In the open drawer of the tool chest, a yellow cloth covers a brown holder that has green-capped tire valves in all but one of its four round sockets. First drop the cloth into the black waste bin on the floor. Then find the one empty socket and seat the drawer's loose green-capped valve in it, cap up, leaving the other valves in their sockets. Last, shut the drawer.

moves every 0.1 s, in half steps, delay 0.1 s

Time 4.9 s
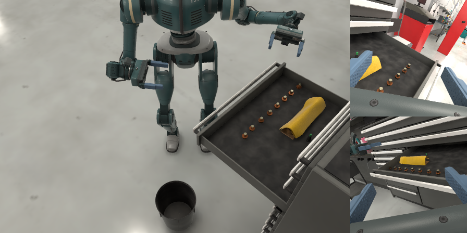C550 R475706472599508485485506401110e422748541 L601705501465507406407488534110e576729607

hold
L499500496498500500500
L497498490494498497500
L497498490492498497500e502496502
L499498494e515468526
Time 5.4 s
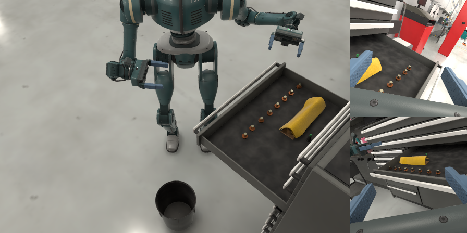C550 R475706472599508485485506401110e422748541 L601704499466505406406489533110e576730606

Le525448542
Le527440542
Le528440536
Le526440532
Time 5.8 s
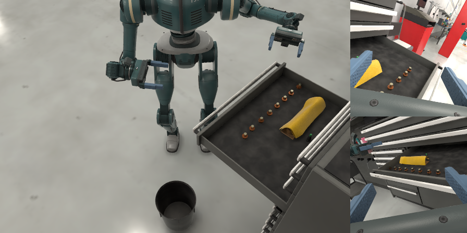C550 R475706472599508485485506401110e422747541 L600704499466504406406490533110e582717614

Le525442527
L499500496498498498460e518460516
L497498479489494494460e501512492
L491492459477490489460e484566466
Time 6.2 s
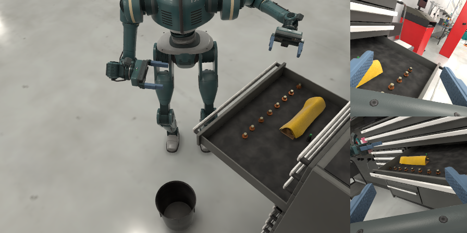C550 R475706472599508485484506401110e422748541 L600704497468502405405493532098e585711617

L488490440468484484460e473592446
L487488430464476479460e472590438
L486488424467470478468e474578436
L484492421474464481500
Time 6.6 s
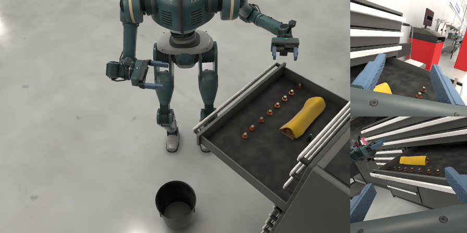C550 R475706472599508485484506401110e422748540 L597702483482482403402512516062e580729604

L486496424482458484500
L487498430488456484500
L491502444495458489500e595464468
L493508457501462494500e600458457
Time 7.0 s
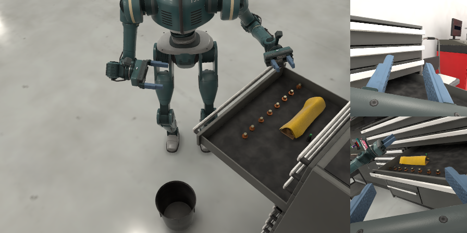C550 R475706472599508485484506401110e422748541 L595700468509472404404523484048e589731595

L495516459508460497500e581478434
L498516455512456500500e552506406
L498520451520452503500
L498524453526452503500
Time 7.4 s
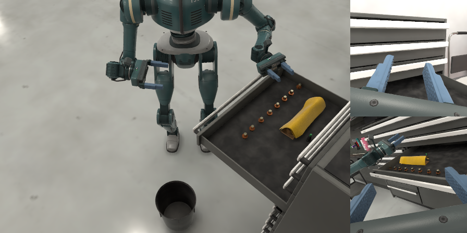C550 R475706472599508485484506401110e422748541 L594703460534477409411525461048e600729583

L495524457529452506500
L495524459531454508500
L493524461533458508500
L493524463535460511500
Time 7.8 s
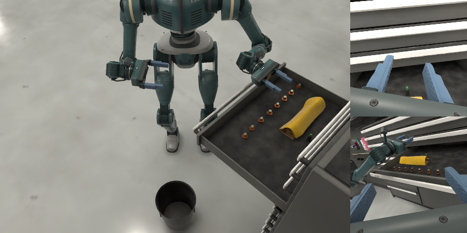C550 R475706472599508485484506401110e422748540 L592709450566501425429533438048e588742550

L492522465535460513500
L490522466537462513500
L488522470539464513500
L487520472539464513500e420478403
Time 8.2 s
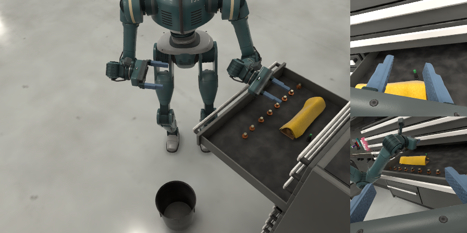C550 R475706472599508485484506401110e422748540 L590714443583525450444545431048e571743527

L485518474538466515500e406474413
L483518476540468515500e399466420
L481518477541470513500e405454427
L479516477543470514500e412442430
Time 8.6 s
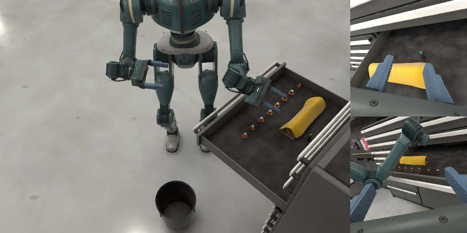C550 R475706472599508485484506401110e422748541 L587718438588544480455560434048e552735510

L479516477545472514500e422432431
L477516479545476512500e438426435
L476520481543478512500e453422443
L484526484537484511500e476430455
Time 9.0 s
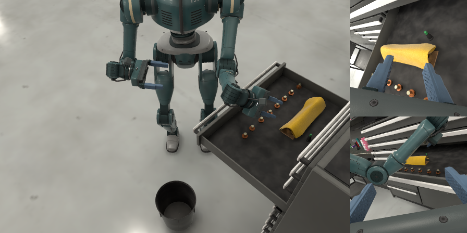C550 R475706472599508485484506401110e422748541 L581721433584553513460576448048e538720496

L495534489531488510500e496448467
L506544497523492507500e510472481
L516550504514496504500
L521550507506500503500
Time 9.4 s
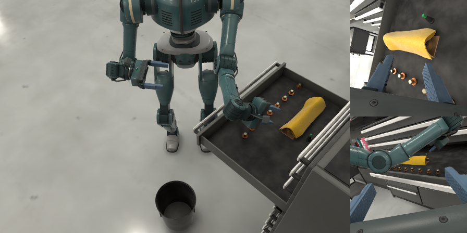C550 R475706472599508485484506401110e422748541 L581728432580554527459582459048e538713491

L523542507502500502500
L518528504
L510516503500500500500
hold
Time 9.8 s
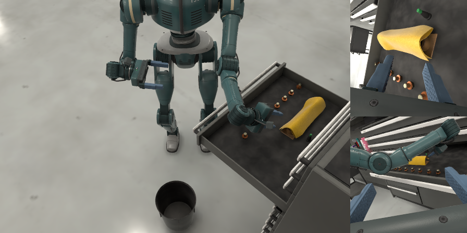C550 R475706472599508485485506401110e422748540 L585736433579554528458582461048e540716492

hold
hold
L506504497
L515510496
L527518493
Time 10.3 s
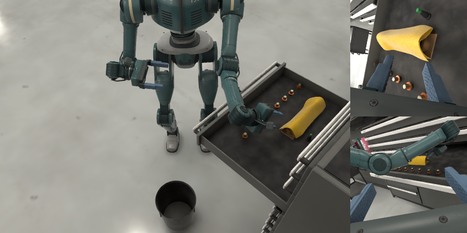C550 R475706472599508485485506401110e422748540 L586737433579554528458582461048e541715492

L536522490
L539524491
L535522494
L528518502
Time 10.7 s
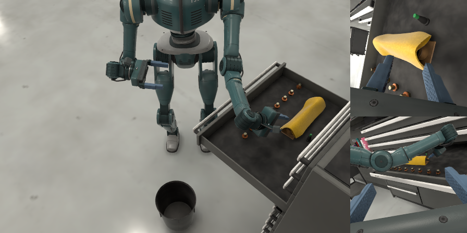C550 R475706472599508485484506401110e422748541 L592741431579554528458582461048e545714491

L524516505
L521516507
L519516507
L515512506
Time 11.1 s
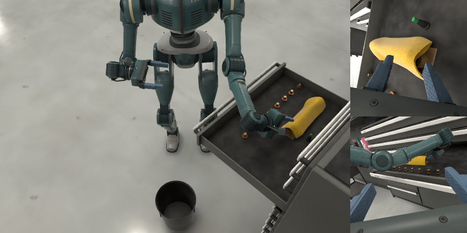C550 R475706472599508485484506401110e422748540 L598744432579554528458582460048e547715492

L510508503
hold
L502502500
L500500500500500500460
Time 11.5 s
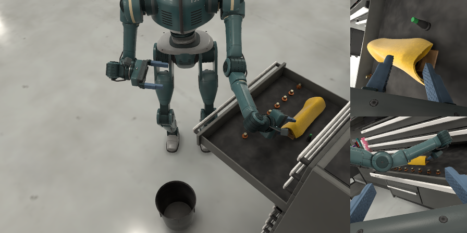C550 R475706472599508485485506401110e422748540 L600747433579554528458582460048e548717492

L500500500500500500460
L500500500500500500460
L500500500500500500463
hold
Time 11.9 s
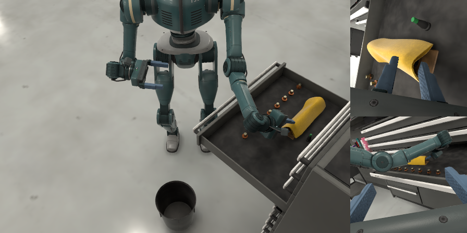C550 R475706472599508485485506401110e422748540 L600747433579554528458582460024e548717492

hold
hold
hold
hold
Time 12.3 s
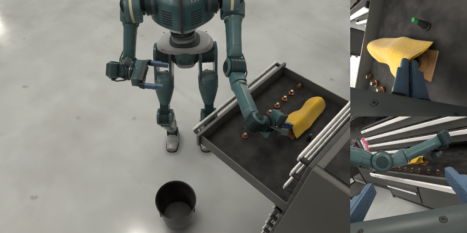C550 R475706472599508485485506401110e422748540 L600746433579554528458582460003e548717492

hold
hold
hold
hold
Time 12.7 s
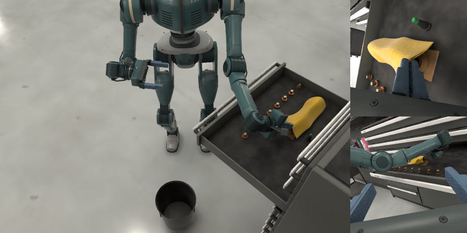C550 R475706472599508485485506401110e422748541 L600746433580554528459582461003e548717492

hold
hold
L500496500
L502490500498502502500
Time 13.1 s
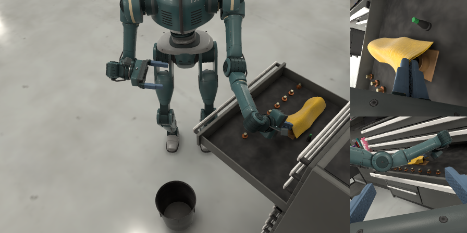C550 R475706472599508485485506401110e422748541 L600746433580554528459582461003e548717492

L504480502496502503500
L505468505494502503500
L509452509489504507500e502522518
L512440514483508510500e497528522
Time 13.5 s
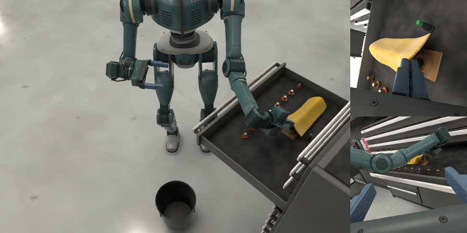C550 R475706472599508485485506401110e422748540 L601742433579556525456580459002e548719494

L518430518476512513500e481524520
L521424523472512515500e476516515
L526418530468512516500
L530418534465514518500
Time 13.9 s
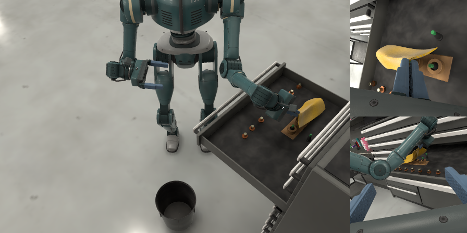C550 R475706472599507485485506401110e422748540 L605726438573568507444566449002e544724498

L531416538465514518500
L529414542465514520500e488476482
L526412546465514520500e487464474
L522412547463516519500e486450466
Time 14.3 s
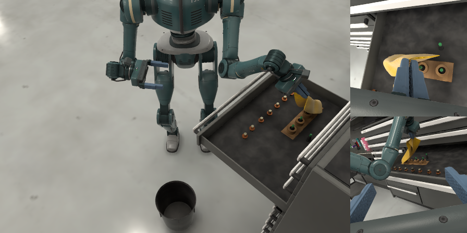C550 R475706472599508485485506401110e422748540 L611709446562576481431542442002e543720495

L516418546461516521500e489440462
L508422545461516521500e487428460
L499434540465514520500e485424464
L494446531470512516500e484426470
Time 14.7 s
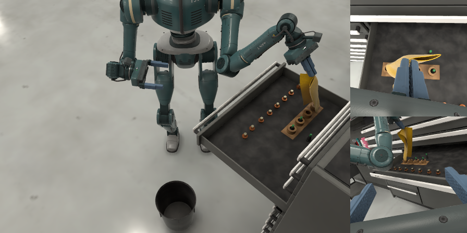C550 R475706472599507485485506401110e422748540 L614692456547575453420515443003e540706487

L491466519478510511500e484446482
L493480511487506508500e489462489
L495492505e493480495
hold
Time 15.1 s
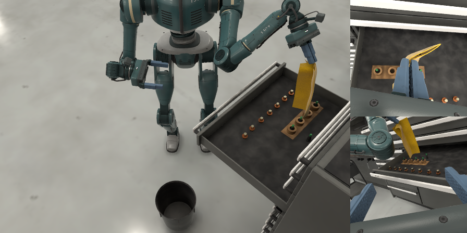C550 R475706472599508485485506401110e422748541 L613686460538571441415501447003e538698485

L500500500500500500500
L500500500
hold
hold
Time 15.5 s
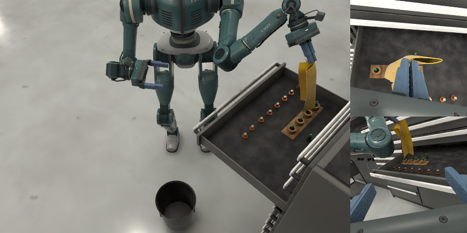C550 R475706472599508485485506401110e422747541 L613685460538571440415500447003e537697485

hold
hold
hold
hold
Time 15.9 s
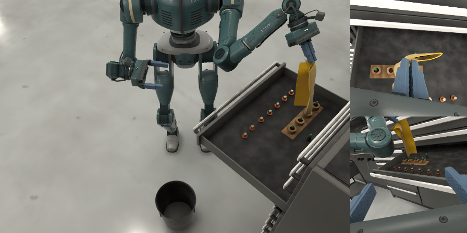C550 R475706472599508485485506401110e422747541 L613685460538571440415500447003e537697484

hold
hold
hold
hold
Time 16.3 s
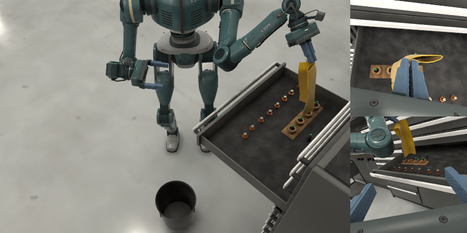C550 R475706472599508485485506401110e422747541 L613685460538571440415500447003e537697484

hold
hold
hold
hold
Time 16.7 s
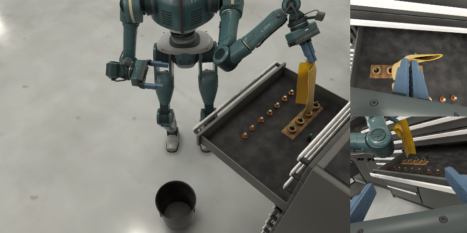C550 R475706472599508485485506401110e422747541 L613685460538571440415500447003e537697484

hold
hold
hold
hold
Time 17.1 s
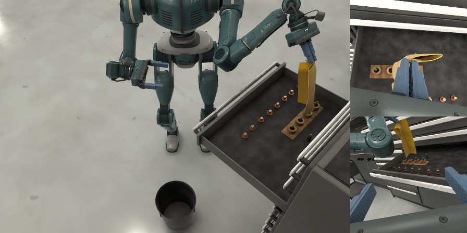C550 R475706472599508485485506401110e422747541 L613685460538571440415500447003e537697484

hold
hold
hold
hold
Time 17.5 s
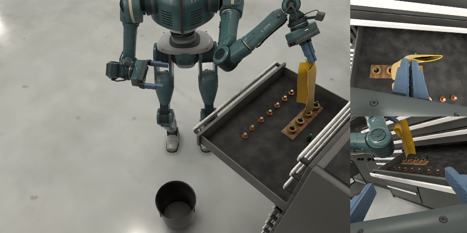C550 R475706472599508485485506401110e422747541 L613685460538571440415500447003e537697484

hold
hold
hold
hold
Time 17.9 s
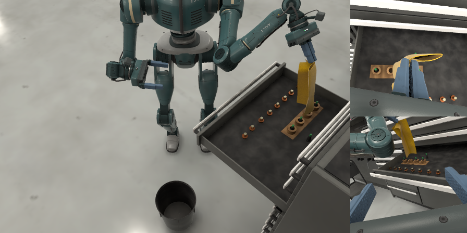C550 R475706472599508485485506401110e422747541 L613685460538571440415500447003e537697484

hold
hold
hold
hold
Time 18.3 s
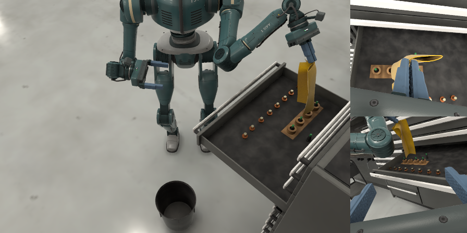C550 R475706472599508485485506401110e422747541 L613685460538571440415500447003e537697484

hold
hold
hold
hold
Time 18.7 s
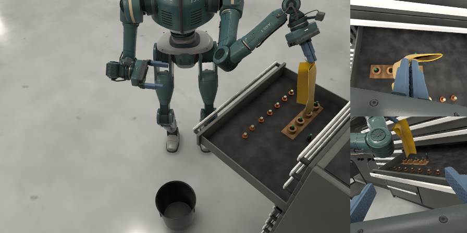C550 R475706472599508485485506401110e422747541 L613685460538571440415500447003e537697484

hold
hold
hold
hold
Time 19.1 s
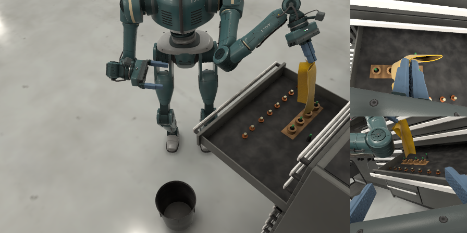C550 R475706472599508485485506401110e422747541 L613685460538571440415500447003e537697484

hold
hold
hold
hold
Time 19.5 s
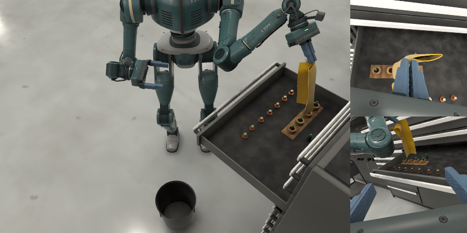C550 R475706472599508485485506401110e422747541 L613685460538571440415500447003e537697484

hold
hold
hold
hold
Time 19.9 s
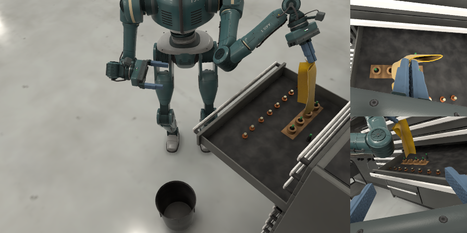C550 R475706472599508485485506401110e422747541 L613685460538571440415500447003e537697484

hold
hold
hold
hold
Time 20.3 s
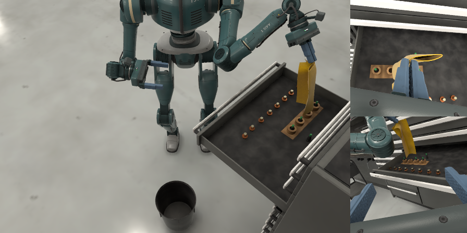C550 R475706472599508485485506401110e422747541 L613685460538571440415500447003e537697484

hold
hold
hold
hold
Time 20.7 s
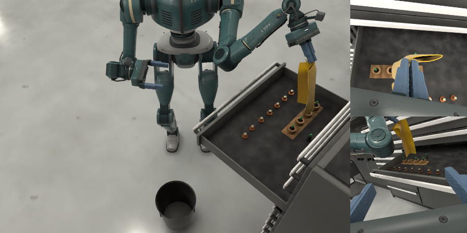C550 R475706472599508485485506401110e422747541 L613685460538571440415500447003e537697484

hold
R490500499500502500500 L493500495498502500500
R478502495500506500500 L481498490498504500500
R457504490500514500500 L462496479498506500500
R437504488500520500500 L448494469496508499500
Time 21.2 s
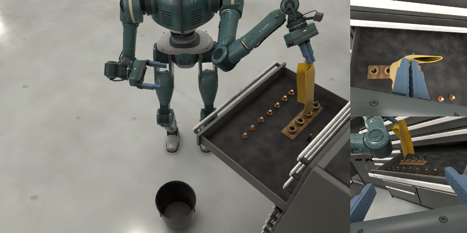C550 R472707472598508482482506402110e421747541 L610685459537570439414500448003e536697485

R413504483500526500500 L427494456494512497500
R396504480500532500500e476502531 L412492448494516497500e438514526
R382502481500536500500 L399492441492518497500e460534529
R373498484500538500500 L389490435490518499500e486556530
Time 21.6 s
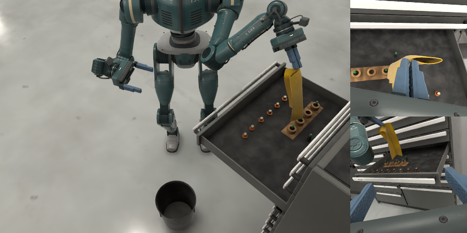C550 R453707468592508462462506408110e416748547 L594683449532567433410500456003e525699489

R372490494500540500500 L385492437492520499500e504566529
R374482504500540500500 L383492440492520497500e511556526
R379468515500538500500 L380494448492518497500e507546525
R380460525500538500500 L377496456494516499500e503536523
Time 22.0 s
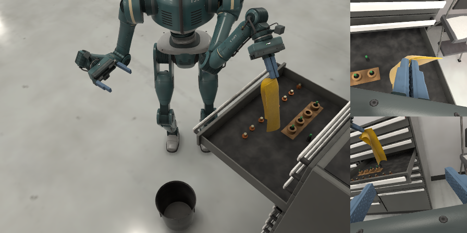C550 R426705468578508438438506422110e411747554 L570681436525562426405500468003e524711495

R383452533500538500500 L375498466494514499500e502528518
R384448539500536500500 L374500474496512499500e502524516
R384444539500536500500 L373500484496510499500e502518512
R384446539500536500500 L370502489496508499500e503512508
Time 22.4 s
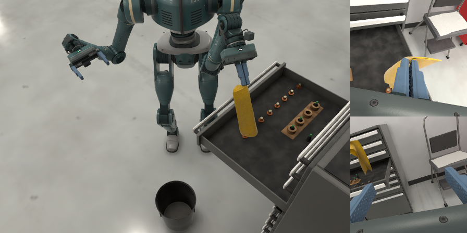C550 R402694475559508420419506441110e403744559 L544681430519560422403499476003e524718499

R392450538500534500500 L370504493496508499500e498504504
R401454536500532498500 L370504493498508500500e490496501
R415460531500526498500 L372504494498508500500e490488497
R434470524498520500500 L380510495498508500500e493488495
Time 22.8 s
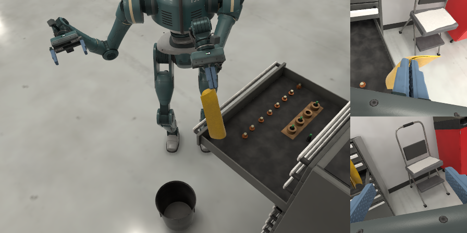C550 R380684483538508408408506462110e395740562 L517681428515558420402500481003e523719500

R454480516500516500500 L389526498500506500500e494494499
R473488509500510500500 L403542500502506500500e496502503
R487494504 L419562502504506501500e496516514
L433582503506506501500e501528520
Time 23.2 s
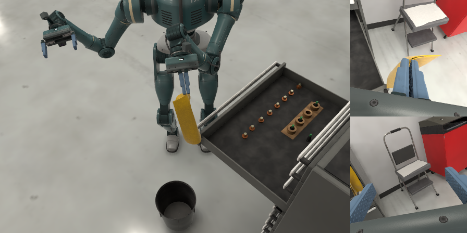C550 R371680486529508405404506471110e391737563 L492690428511558419401500486003e521718501

L451602506508504501500e506540531
L463616507510504501500e507546539
L471624508512504502500e510550544
L477626507512504502500e511544542
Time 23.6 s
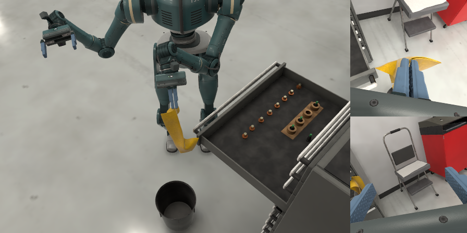C550 R371680486529508405404506471110e391737563 L484710429509563423401500488003e522725506

L481628504512504502500e513540540
L486628502512504502500e514534534
R500500500 L488632500514504502500e514528530
L490630499514504502500e513522524
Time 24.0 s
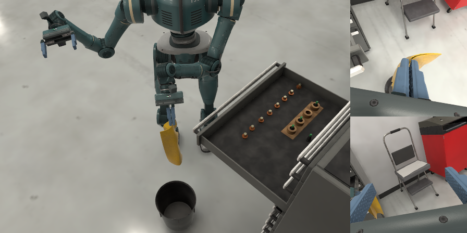C550 R371680486529508405404506471110e391737563 L480737430507569428400500491003e524733514

L490630499514506502500e510518519
L492628499514506502500e506512515
L492618499512504502500e503506508
L494610499510504501500e500502502
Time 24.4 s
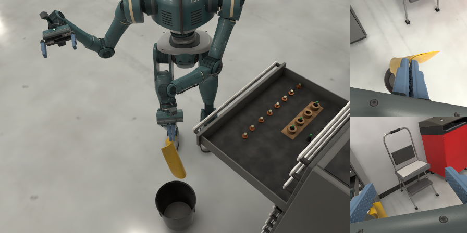C550 R371680486529508405404506471110e391737563 L478764429504576436400500494003e526737519

L494590499510504501500e492498503
L496572499508502501500
L496548499506502501500
L498528500
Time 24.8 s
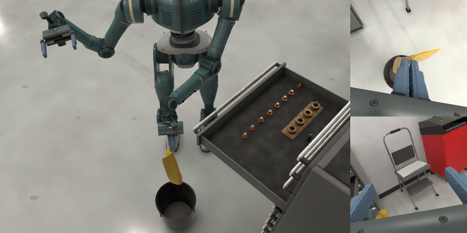C550 R371680486529508405404506471110e391737563 L477782429502580441400500496003e525737519

L500512500
hold
hold
L500500500
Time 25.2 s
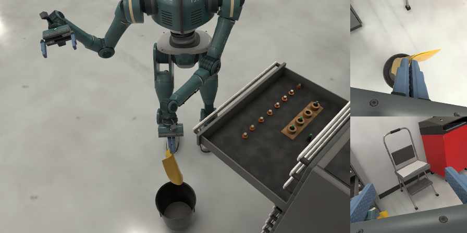C550 R371680486529508405404506471110e391737563 L477785429502581441400500497003e524736519

hold
hold
hold
hold
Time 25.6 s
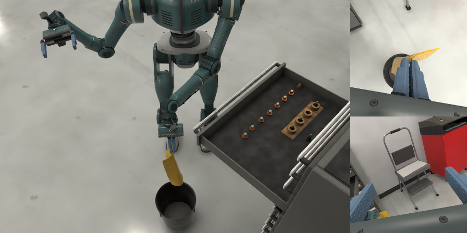C550 R371680486529508405404506471110e391737563 L477785429502581441400500497003e524736519

hold
hold
hold
hold
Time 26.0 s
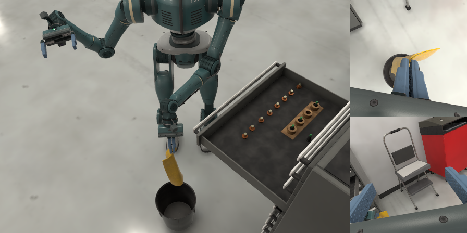C550 R371680486529508405404506471110e391737563 L477785429502581441400500497003e524736519

hold
hold
hold
hold
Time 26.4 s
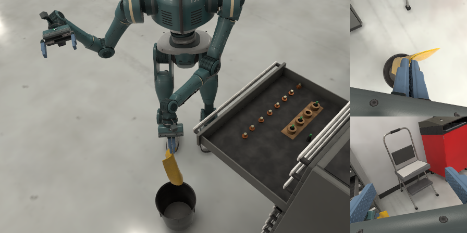C550 R371680486529508405404506471110e391737563 L477785429502581441400500497003e524736519

hold
hold
hold
hold
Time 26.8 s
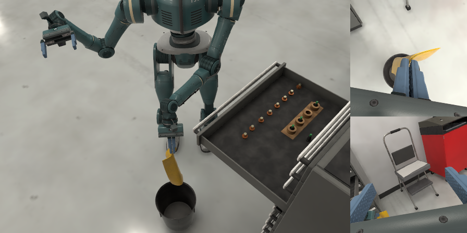C550 R371680486529508405404506471110e391737563 L477785429502581441400500497003e524736519

hold
hold
hold
hold
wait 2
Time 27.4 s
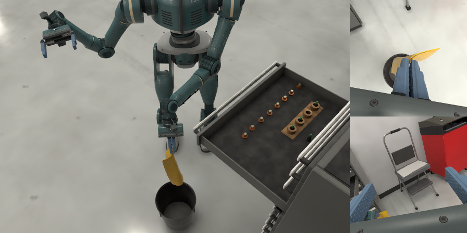C550 R371680486529508405404506471110e391737563 L477785429502581441400500497003e524736519

hold
L500500500500500500524
hold
hold
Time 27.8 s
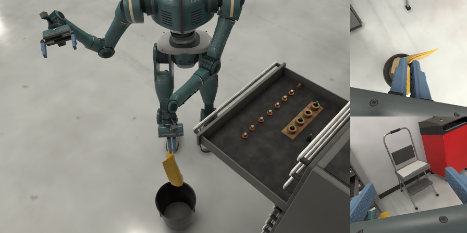C550 R371680486529508405404506471110e391737563 L477785429502581441400500497016e524736519

hold
hold
hold
hold
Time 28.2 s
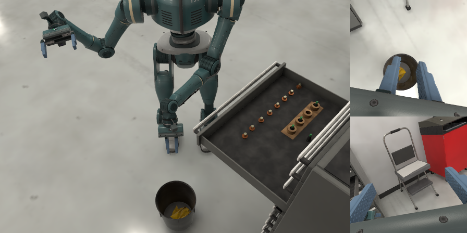C550 R371680486529508405404506471110e391737563 L477785429502581441400500497027e524736519

hold
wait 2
L500490500
L500476500
L500452500502498500500
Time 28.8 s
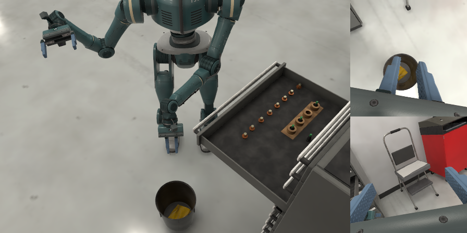C550 R371680486529508405404506471110e391737563 L477784429502581441400500497027e524736519

L500432500
L498406500502496500500e493490489
L500390500502496500500e490484483
L498378498502496500500e485476476
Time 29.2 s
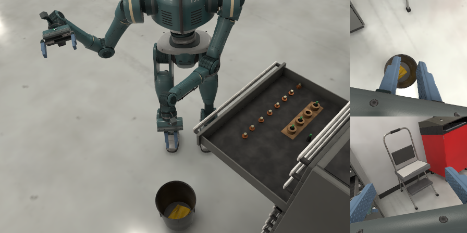C550 R371680486529508405404506471110e391737563 L477771429503582442400500495027e524736518

L502378498502496500500e481472473
L512382500502496500500e484470470
L524398499502494500500e500474466
L547420498502494500500e518484468
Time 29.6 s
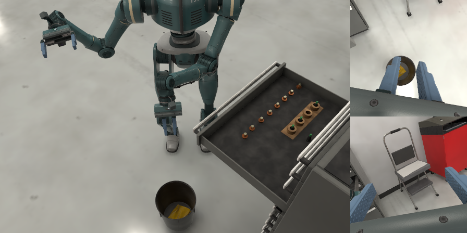C550 R371680486529508405404506471110e391737563 L478743429504583444400499492027e521729511

L571442497504494499500
L593464498
L609482498502496500500e538520503
L622494496504494501500e537524511
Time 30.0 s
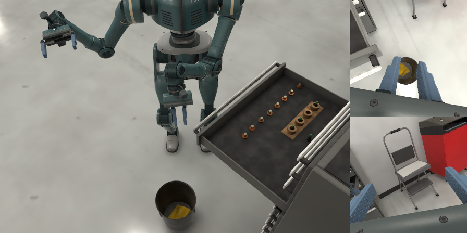C550 R371680486529508405404506471110e391737563 L492732429506583445401500489027e526729509

L626496496504494501500e533520510
L628496496502494498500e531516508
L628496496502494498500e528512506
L628496496504494501500e524508501
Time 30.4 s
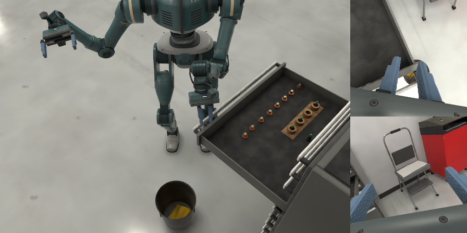C550 R371680486529508405404506471110e391737563 L517731428507585447401499485027e533734511

L628496496504494501500e521502495
L628496496502494498500e519498490
L628494496502494498500e508490485
L628494496502494500500e493480479
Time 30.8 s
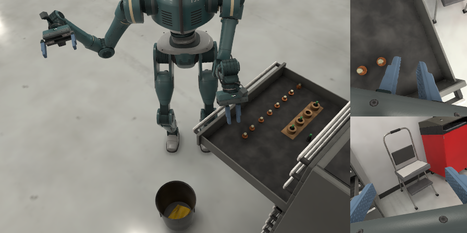C550 R371680486529508405404506471110e391737563 L545730428509586450402499481027e538734510

L626494496502494500500e486470470
L628494496502494498500e489460460
L626496496504494499500e498452453
L624498496504494499500e506446450
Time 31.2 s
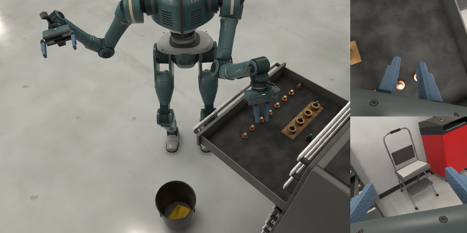C550 R371680486529508405404506471110e391737563 L572729427510587452403499478027e536729504

L624500496502494498500e515442449
L615508497502494500500e524446455
L603516495e535458464
L593528496500496498500e536468474
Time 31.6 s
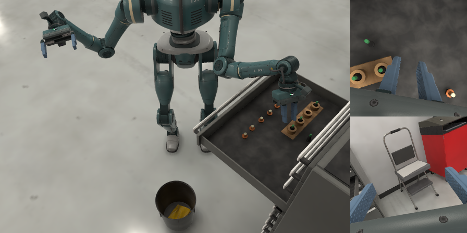C550 R371680486529508405404506471110e391737563 L596730426512588454403499474027e540717494

L579536496e531474482
L561538498e530486490
L545532498
L529522498
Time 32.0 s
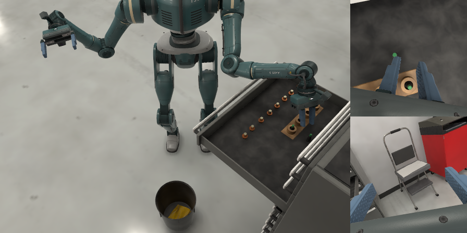C550 R371680486529508405404506471110e391737563 L614738426512588455404500473027e548712490

L518514498
L508508499
hold
L500500500
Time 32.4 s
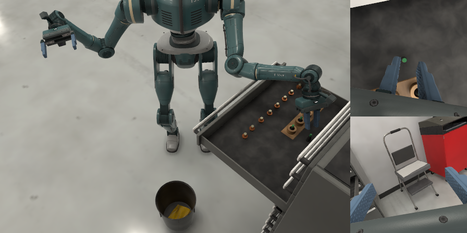C550 R371680486529508405404506471110e391737563 L618741426513588455404500473027e550713490

hold
L500500500
L502508498
L505520495e501494496
L509534491e501492496
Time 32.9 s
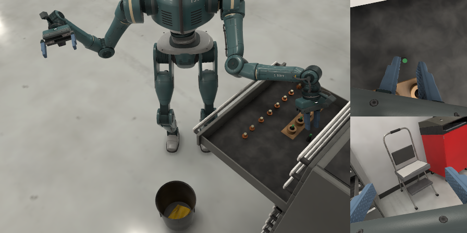C550 R371680486529508405404506471110e391737563 L618742425513588455404500472027e550713490

L507542489e504498499
L507542493
L504536497
L502524500
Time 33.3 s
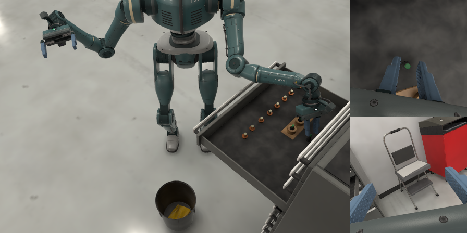C550 R371680486529508405404506471110e391737563 L620750423513588455404500473027e551713490

L502516500
L500508500
hold
hold
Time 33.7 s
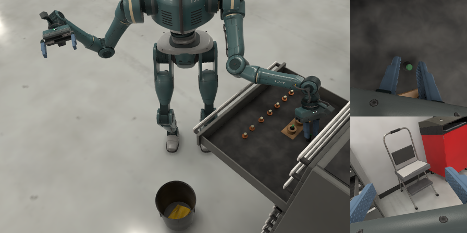C550 R371680486529508405404506471110e391737563 L620753423513588455404500472027e552714491

L498500500500500500474
hold
L500500500
hold
hold
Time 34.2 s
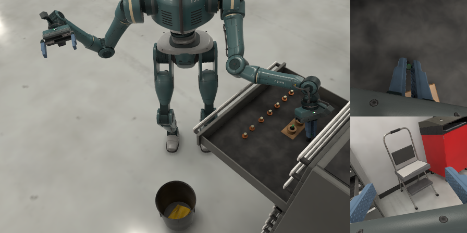C550 R371680486529508405404506471110e391737563 L620753424513588455404500472008e551714491

hold
hold
hold
L500492500
L500484500
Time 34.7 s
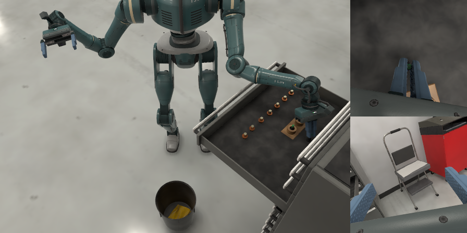C550 R371680486529508405404506471110e391737563 L620753424513588455404500472007e551714491

L500468502
L501454508
L504442517
L507438527
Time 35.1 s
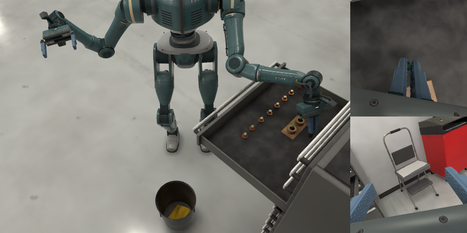C550 R371680486529508405404506471110e391737563 L620743425513588454404500472007e551711489

L512446548502496500500
L516460567502494500500
L520482581500492500500e488504502
L523500590500490500500e484504502
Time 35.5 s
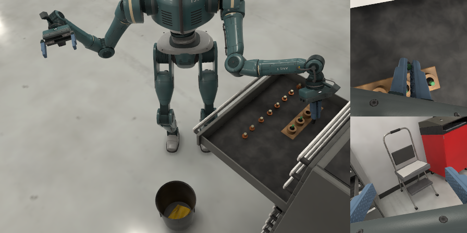C550 R371680486529508405404506471110e391737563 L623735438515588455405500469007e549710489

L519516583500492500500
L515524569502494500500
L512530548e495508505
L510530532e490496499
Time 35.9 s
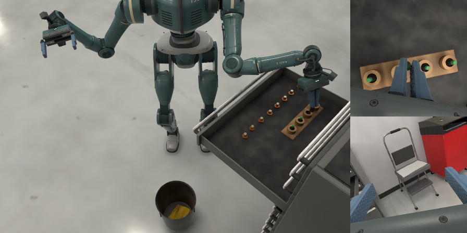C550 R371680486529508405404506471110e391737563 L627739453517588456406500465007e547713490

L506522519e494494497
L502514512
L501506506
L500504502
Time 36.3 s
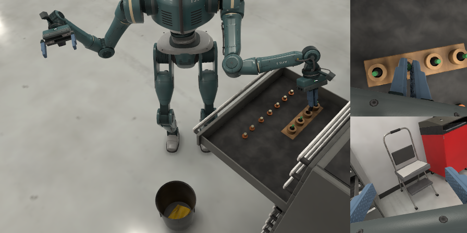C550 R371680486529508405404506471110e391737563 L628742456517588456406500465007e546712490

hold
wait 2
L498502500
L496504499
L494508499
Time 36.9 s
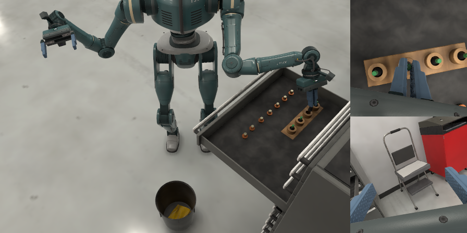C550 R371680486529508405404506471110e391737563 L627743456517588456406500465007e546713490

L496510499
L498510500
L500510500
L500512500
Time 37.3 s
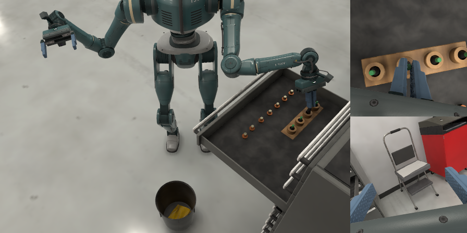C550 R371680486529508405404506471110e391737563 L627745456517588456407500465007e545713490

L500512500
L500512500
L500512500
L500512500
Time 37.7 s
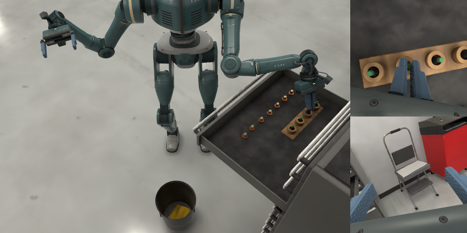C550 R371680486529508405404506471110e391737563 L627747456517588456406500465007e545714491

L500512500
L500512500
L500510500
L500510500
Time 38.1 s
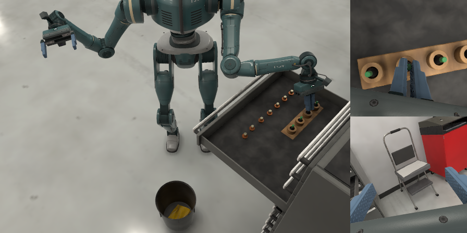C550 R371680486529508405404506471110e391737563 L627750456517588456406500465007e545715492

L500512500
L500510500
L500508500
L500506500
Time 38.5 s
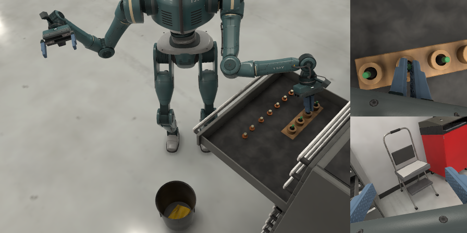C550 R371680486529508405404506471110e391737563 L627752456517588456406500465007e545716492

hold
hold
L500502500500500500500
hold
hold
hold
L500500500
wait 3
L500500500500500500519
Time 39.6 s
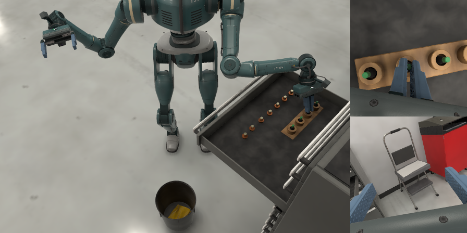C550 R371680486529508405404506471110e391737563 L627752456517588456407500465007e544716492

hold
hold
hold
hold
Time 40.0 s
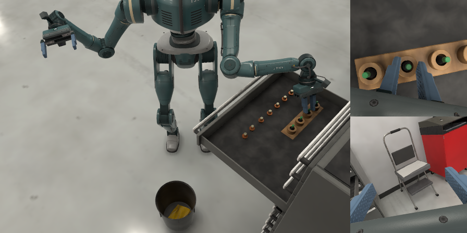C550 R371680486529508405404506471110e391737563 L627752456517588456407500465026e544716492

L500502500
hold
L500494500
L500480500
L500462502
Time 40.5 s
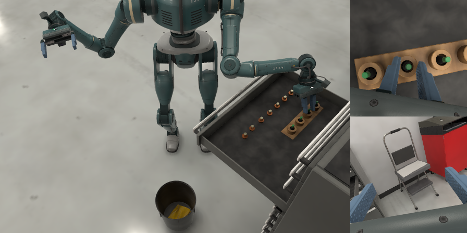C550 R371680486529508405404506471110e391737563 L627752456517588456406500465026e544716492

L498448504
L498450502
L500464502
L502480502
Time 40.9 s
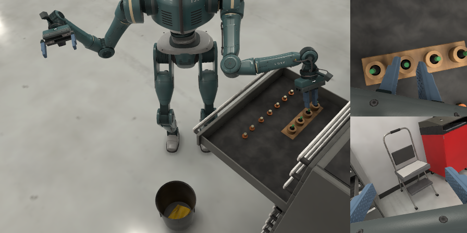C550 R371680486529508405404506471110e391737563 L626742456517588456406500465026e545712490

hold
L500498500
hold
hold
Le505512507
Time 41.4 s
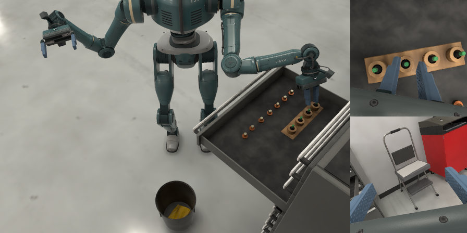C550 R371680486529508405404506471110e391737563 L626740456517588456407500465026e545712489

Le514532518
Le521544527
Le522546529
L500496498500498500488e523540527
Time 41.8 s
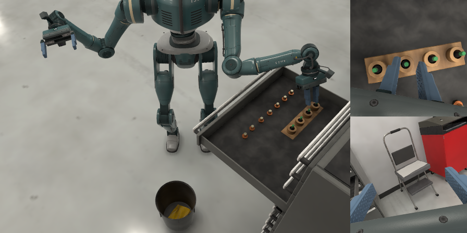C550 R371680486529508405404506471110e391737563 L626740456517588456407500464026e548717493

L502484496501494496500e516528520
L503466492499488490500e501508506
L504438484496480483500e485490494
L499418474495474477500
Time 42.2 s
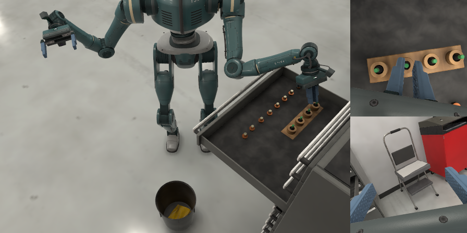C550 R371680486529508405404506471110e391737563 L627737456522588457408504460014e550723497

L485408464491470473500
L462416453489474472500
L439428444487478474500
L421446443485484478500e443514521
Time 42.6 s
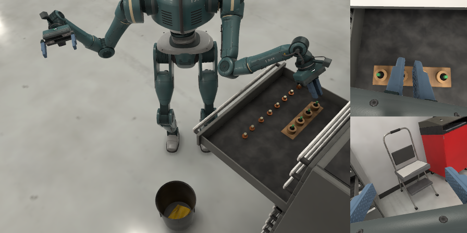C550 R371680486529508405404506471110e391737563 L624719448545579459420516443014e542719494

L406468448482492482500e463540540
L397486456484496486500e479556552
L390502466485500490500e491558557
L388516479485504494500e498558560
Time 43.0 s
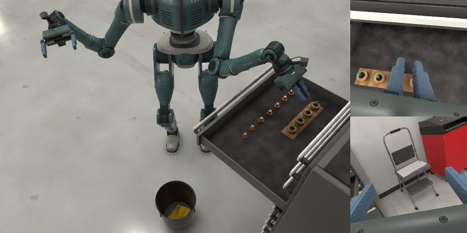C550 R371680486529508405404506471110e391737563 L605711438559567455427520434014e533725501

L388528496486506498500e504558565
L386536509490508503500e511556568
L388544522491510505500e517550571
L395550533493510507500e529548572
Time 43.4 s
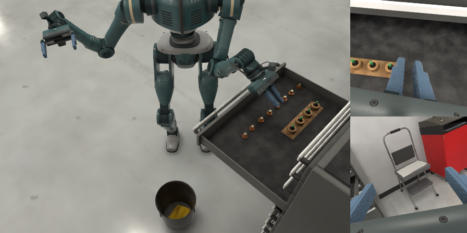C550 R371680486529508405404506471110e391737563 L581715436560560447426516435014e533737515

L399552545495510509500e548546569
L404554556497510510500e550540569
L408558569498510512500e541534572
L414556574500510512500e531526573
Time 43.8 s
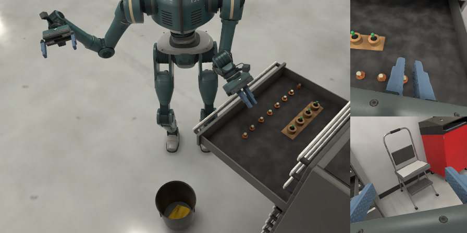C550 R371680486529508405404506471110e391737563 L559725445553560440421508439014e541746529

L420554576500508512500e527520570
L426550573501508510500e535514557
L437544566501506506500e533510545
L448538556503504504500e528506530
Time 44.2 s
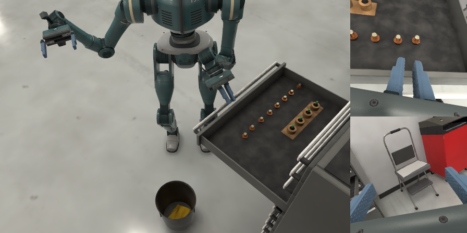C550 R371680486529508405404506471110e391737563 L540737462543563435416501445014e549751546

L467526538e520502515
L483516522e516500504
L493506509e506500501
Le502500498
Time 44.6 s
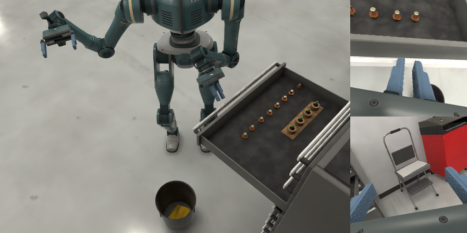C550 R371680486529508405404506471110e391737563 L533741469541564435416500446014e552751548

L500500500
hold
L500504502
L497510506
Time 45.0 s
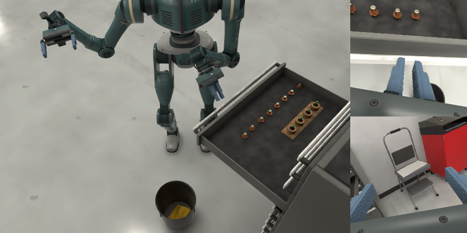C550 R371680486529508405404506471110e391737563 L533742469541564436416500446014e552751548

L493520509
L489534511e521502509
L491542509e531500506
L502538498e519500512
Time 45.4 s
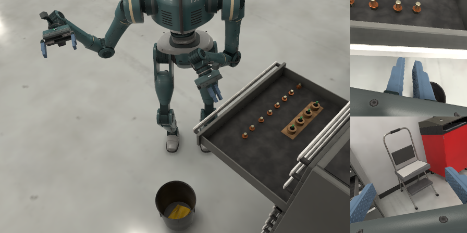C550 R371680486529508405404506471110e391737563 L531748471542564436416500446014e556752550

L512528487e506500515
L521512479e494502511
L528502469e487502508
L535500464500498500500e486500502
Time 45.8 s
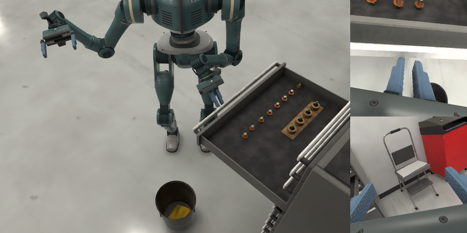C550 R371680486529508405404506471110e391737563 L535751467541565436416500446014e555752553

L544500453e502498488
L552500444e516498472
L561500435500498500500e525496463
L570502428e528492455
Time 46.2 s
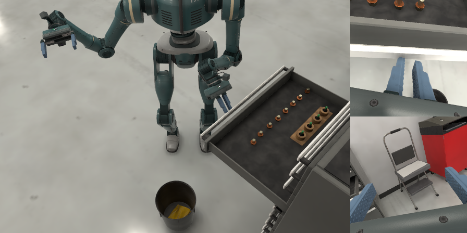C550 R371680487529507405404506471110e391737563 L545751456542565436417500445014e557751548

L575502421498498500500e530490452
L577502419498496500500e529488449
L577500419e506488452
L579500419500496498500e478490455
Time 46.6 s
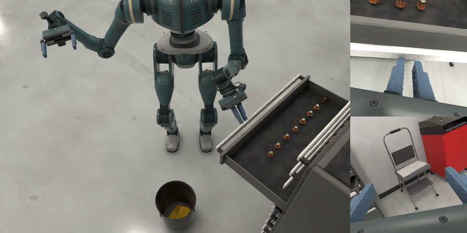C550 R371680487529508405404506471110e391737563 L558751442543564437418499443014e561750540

L579500419e470488452
L577500419e477482447
L577500419500498500500e480478439
L577498421500496500500e474472434
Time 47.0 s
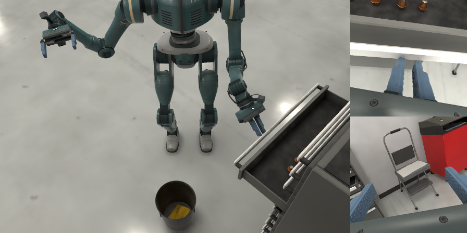C550 R371680486529507405404506471110e391737563 L574752425544565438418500442014e557747530

L577498421e481466431
L574498423498498498500e489460430
L572498427498496498500e495456431
L563500436e502454438
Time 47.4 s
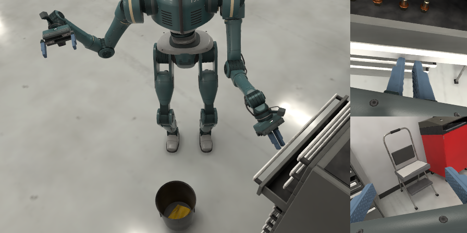C550 R371680486529508405404506471110e391737563 L591752407546565439420500440014e553737512

L554500444e505456446
L544500455e506460454
L535500462500498500500
L530500470
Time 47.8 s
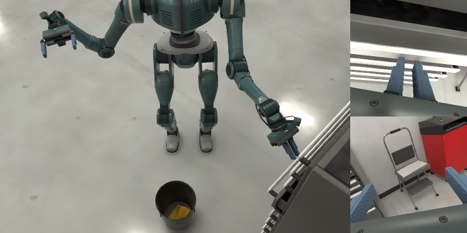C550 R371680486529508405404506471110e391737563 L601752397547565440421500439014e555728502

L525500477
L520500482
L514498484e504482484
L509500489e496486487
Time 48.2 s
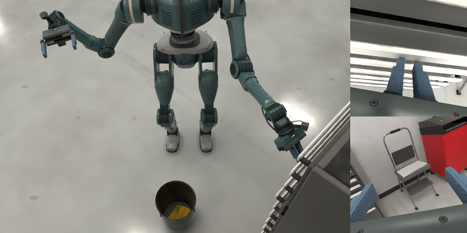C550 R371680486529508405404506471110e391737563 L605752393547564440421500439014e557725499

L503498492e493490491
hold
hold
hold
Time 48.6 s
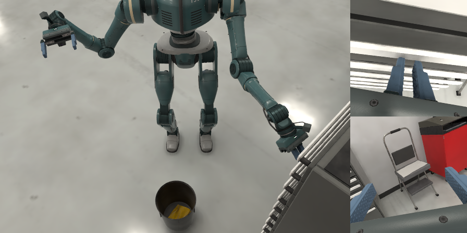C550 R371680486529508405404506471110e391737563 L606751392547564440421500439014e557722497

L495500505
L488500513
L477498523502500502500
L465496536505500505540
L453490548511500507540
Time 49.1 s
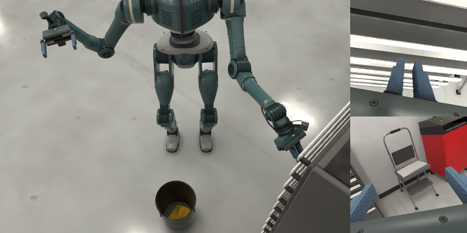C550 R371680486529508405404506471110e391737563 L603751395546565440421500439014e554725499

L442486559515500512540
L437482564518498514534
L437480566522498517500
L442480561522500515500
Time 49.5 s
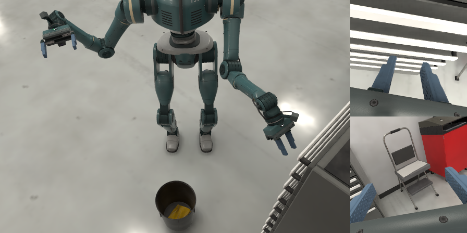C550 R371680486529508405404506471110e391737563 L592749406541574446421500439044e545730503

L451482554518500514500
L465488540513500510500
L477492525509500507500e492500503
L489498511
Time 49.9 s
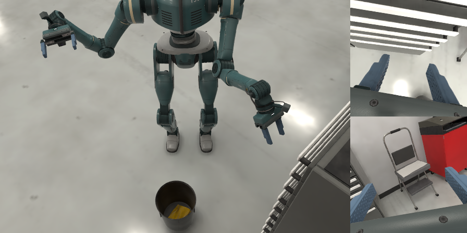C550 R371680486529508405404506471110e391737563 L582745418534583456421500439060e538730505

hold
hold
hold
hold
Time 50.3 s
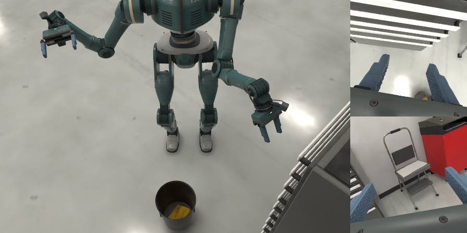C550 R371680486529508405404506471110e391737563 L580745419532585458421500439060e538730505

hold
hold
hold
hold
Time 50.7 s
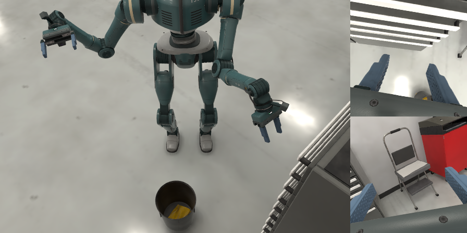C550 R371680486529508405404506471110e391737563 L580744419532585458421500439060e538730505

hold
hold
hold
hold
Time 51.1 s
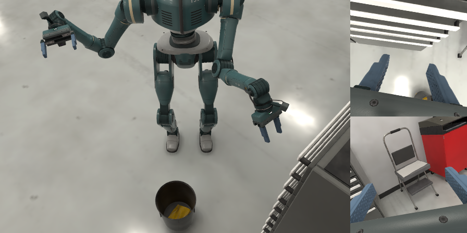C550 R371680486529508405404506471110e391737563 L580744419532585458421500439060e538730505

done
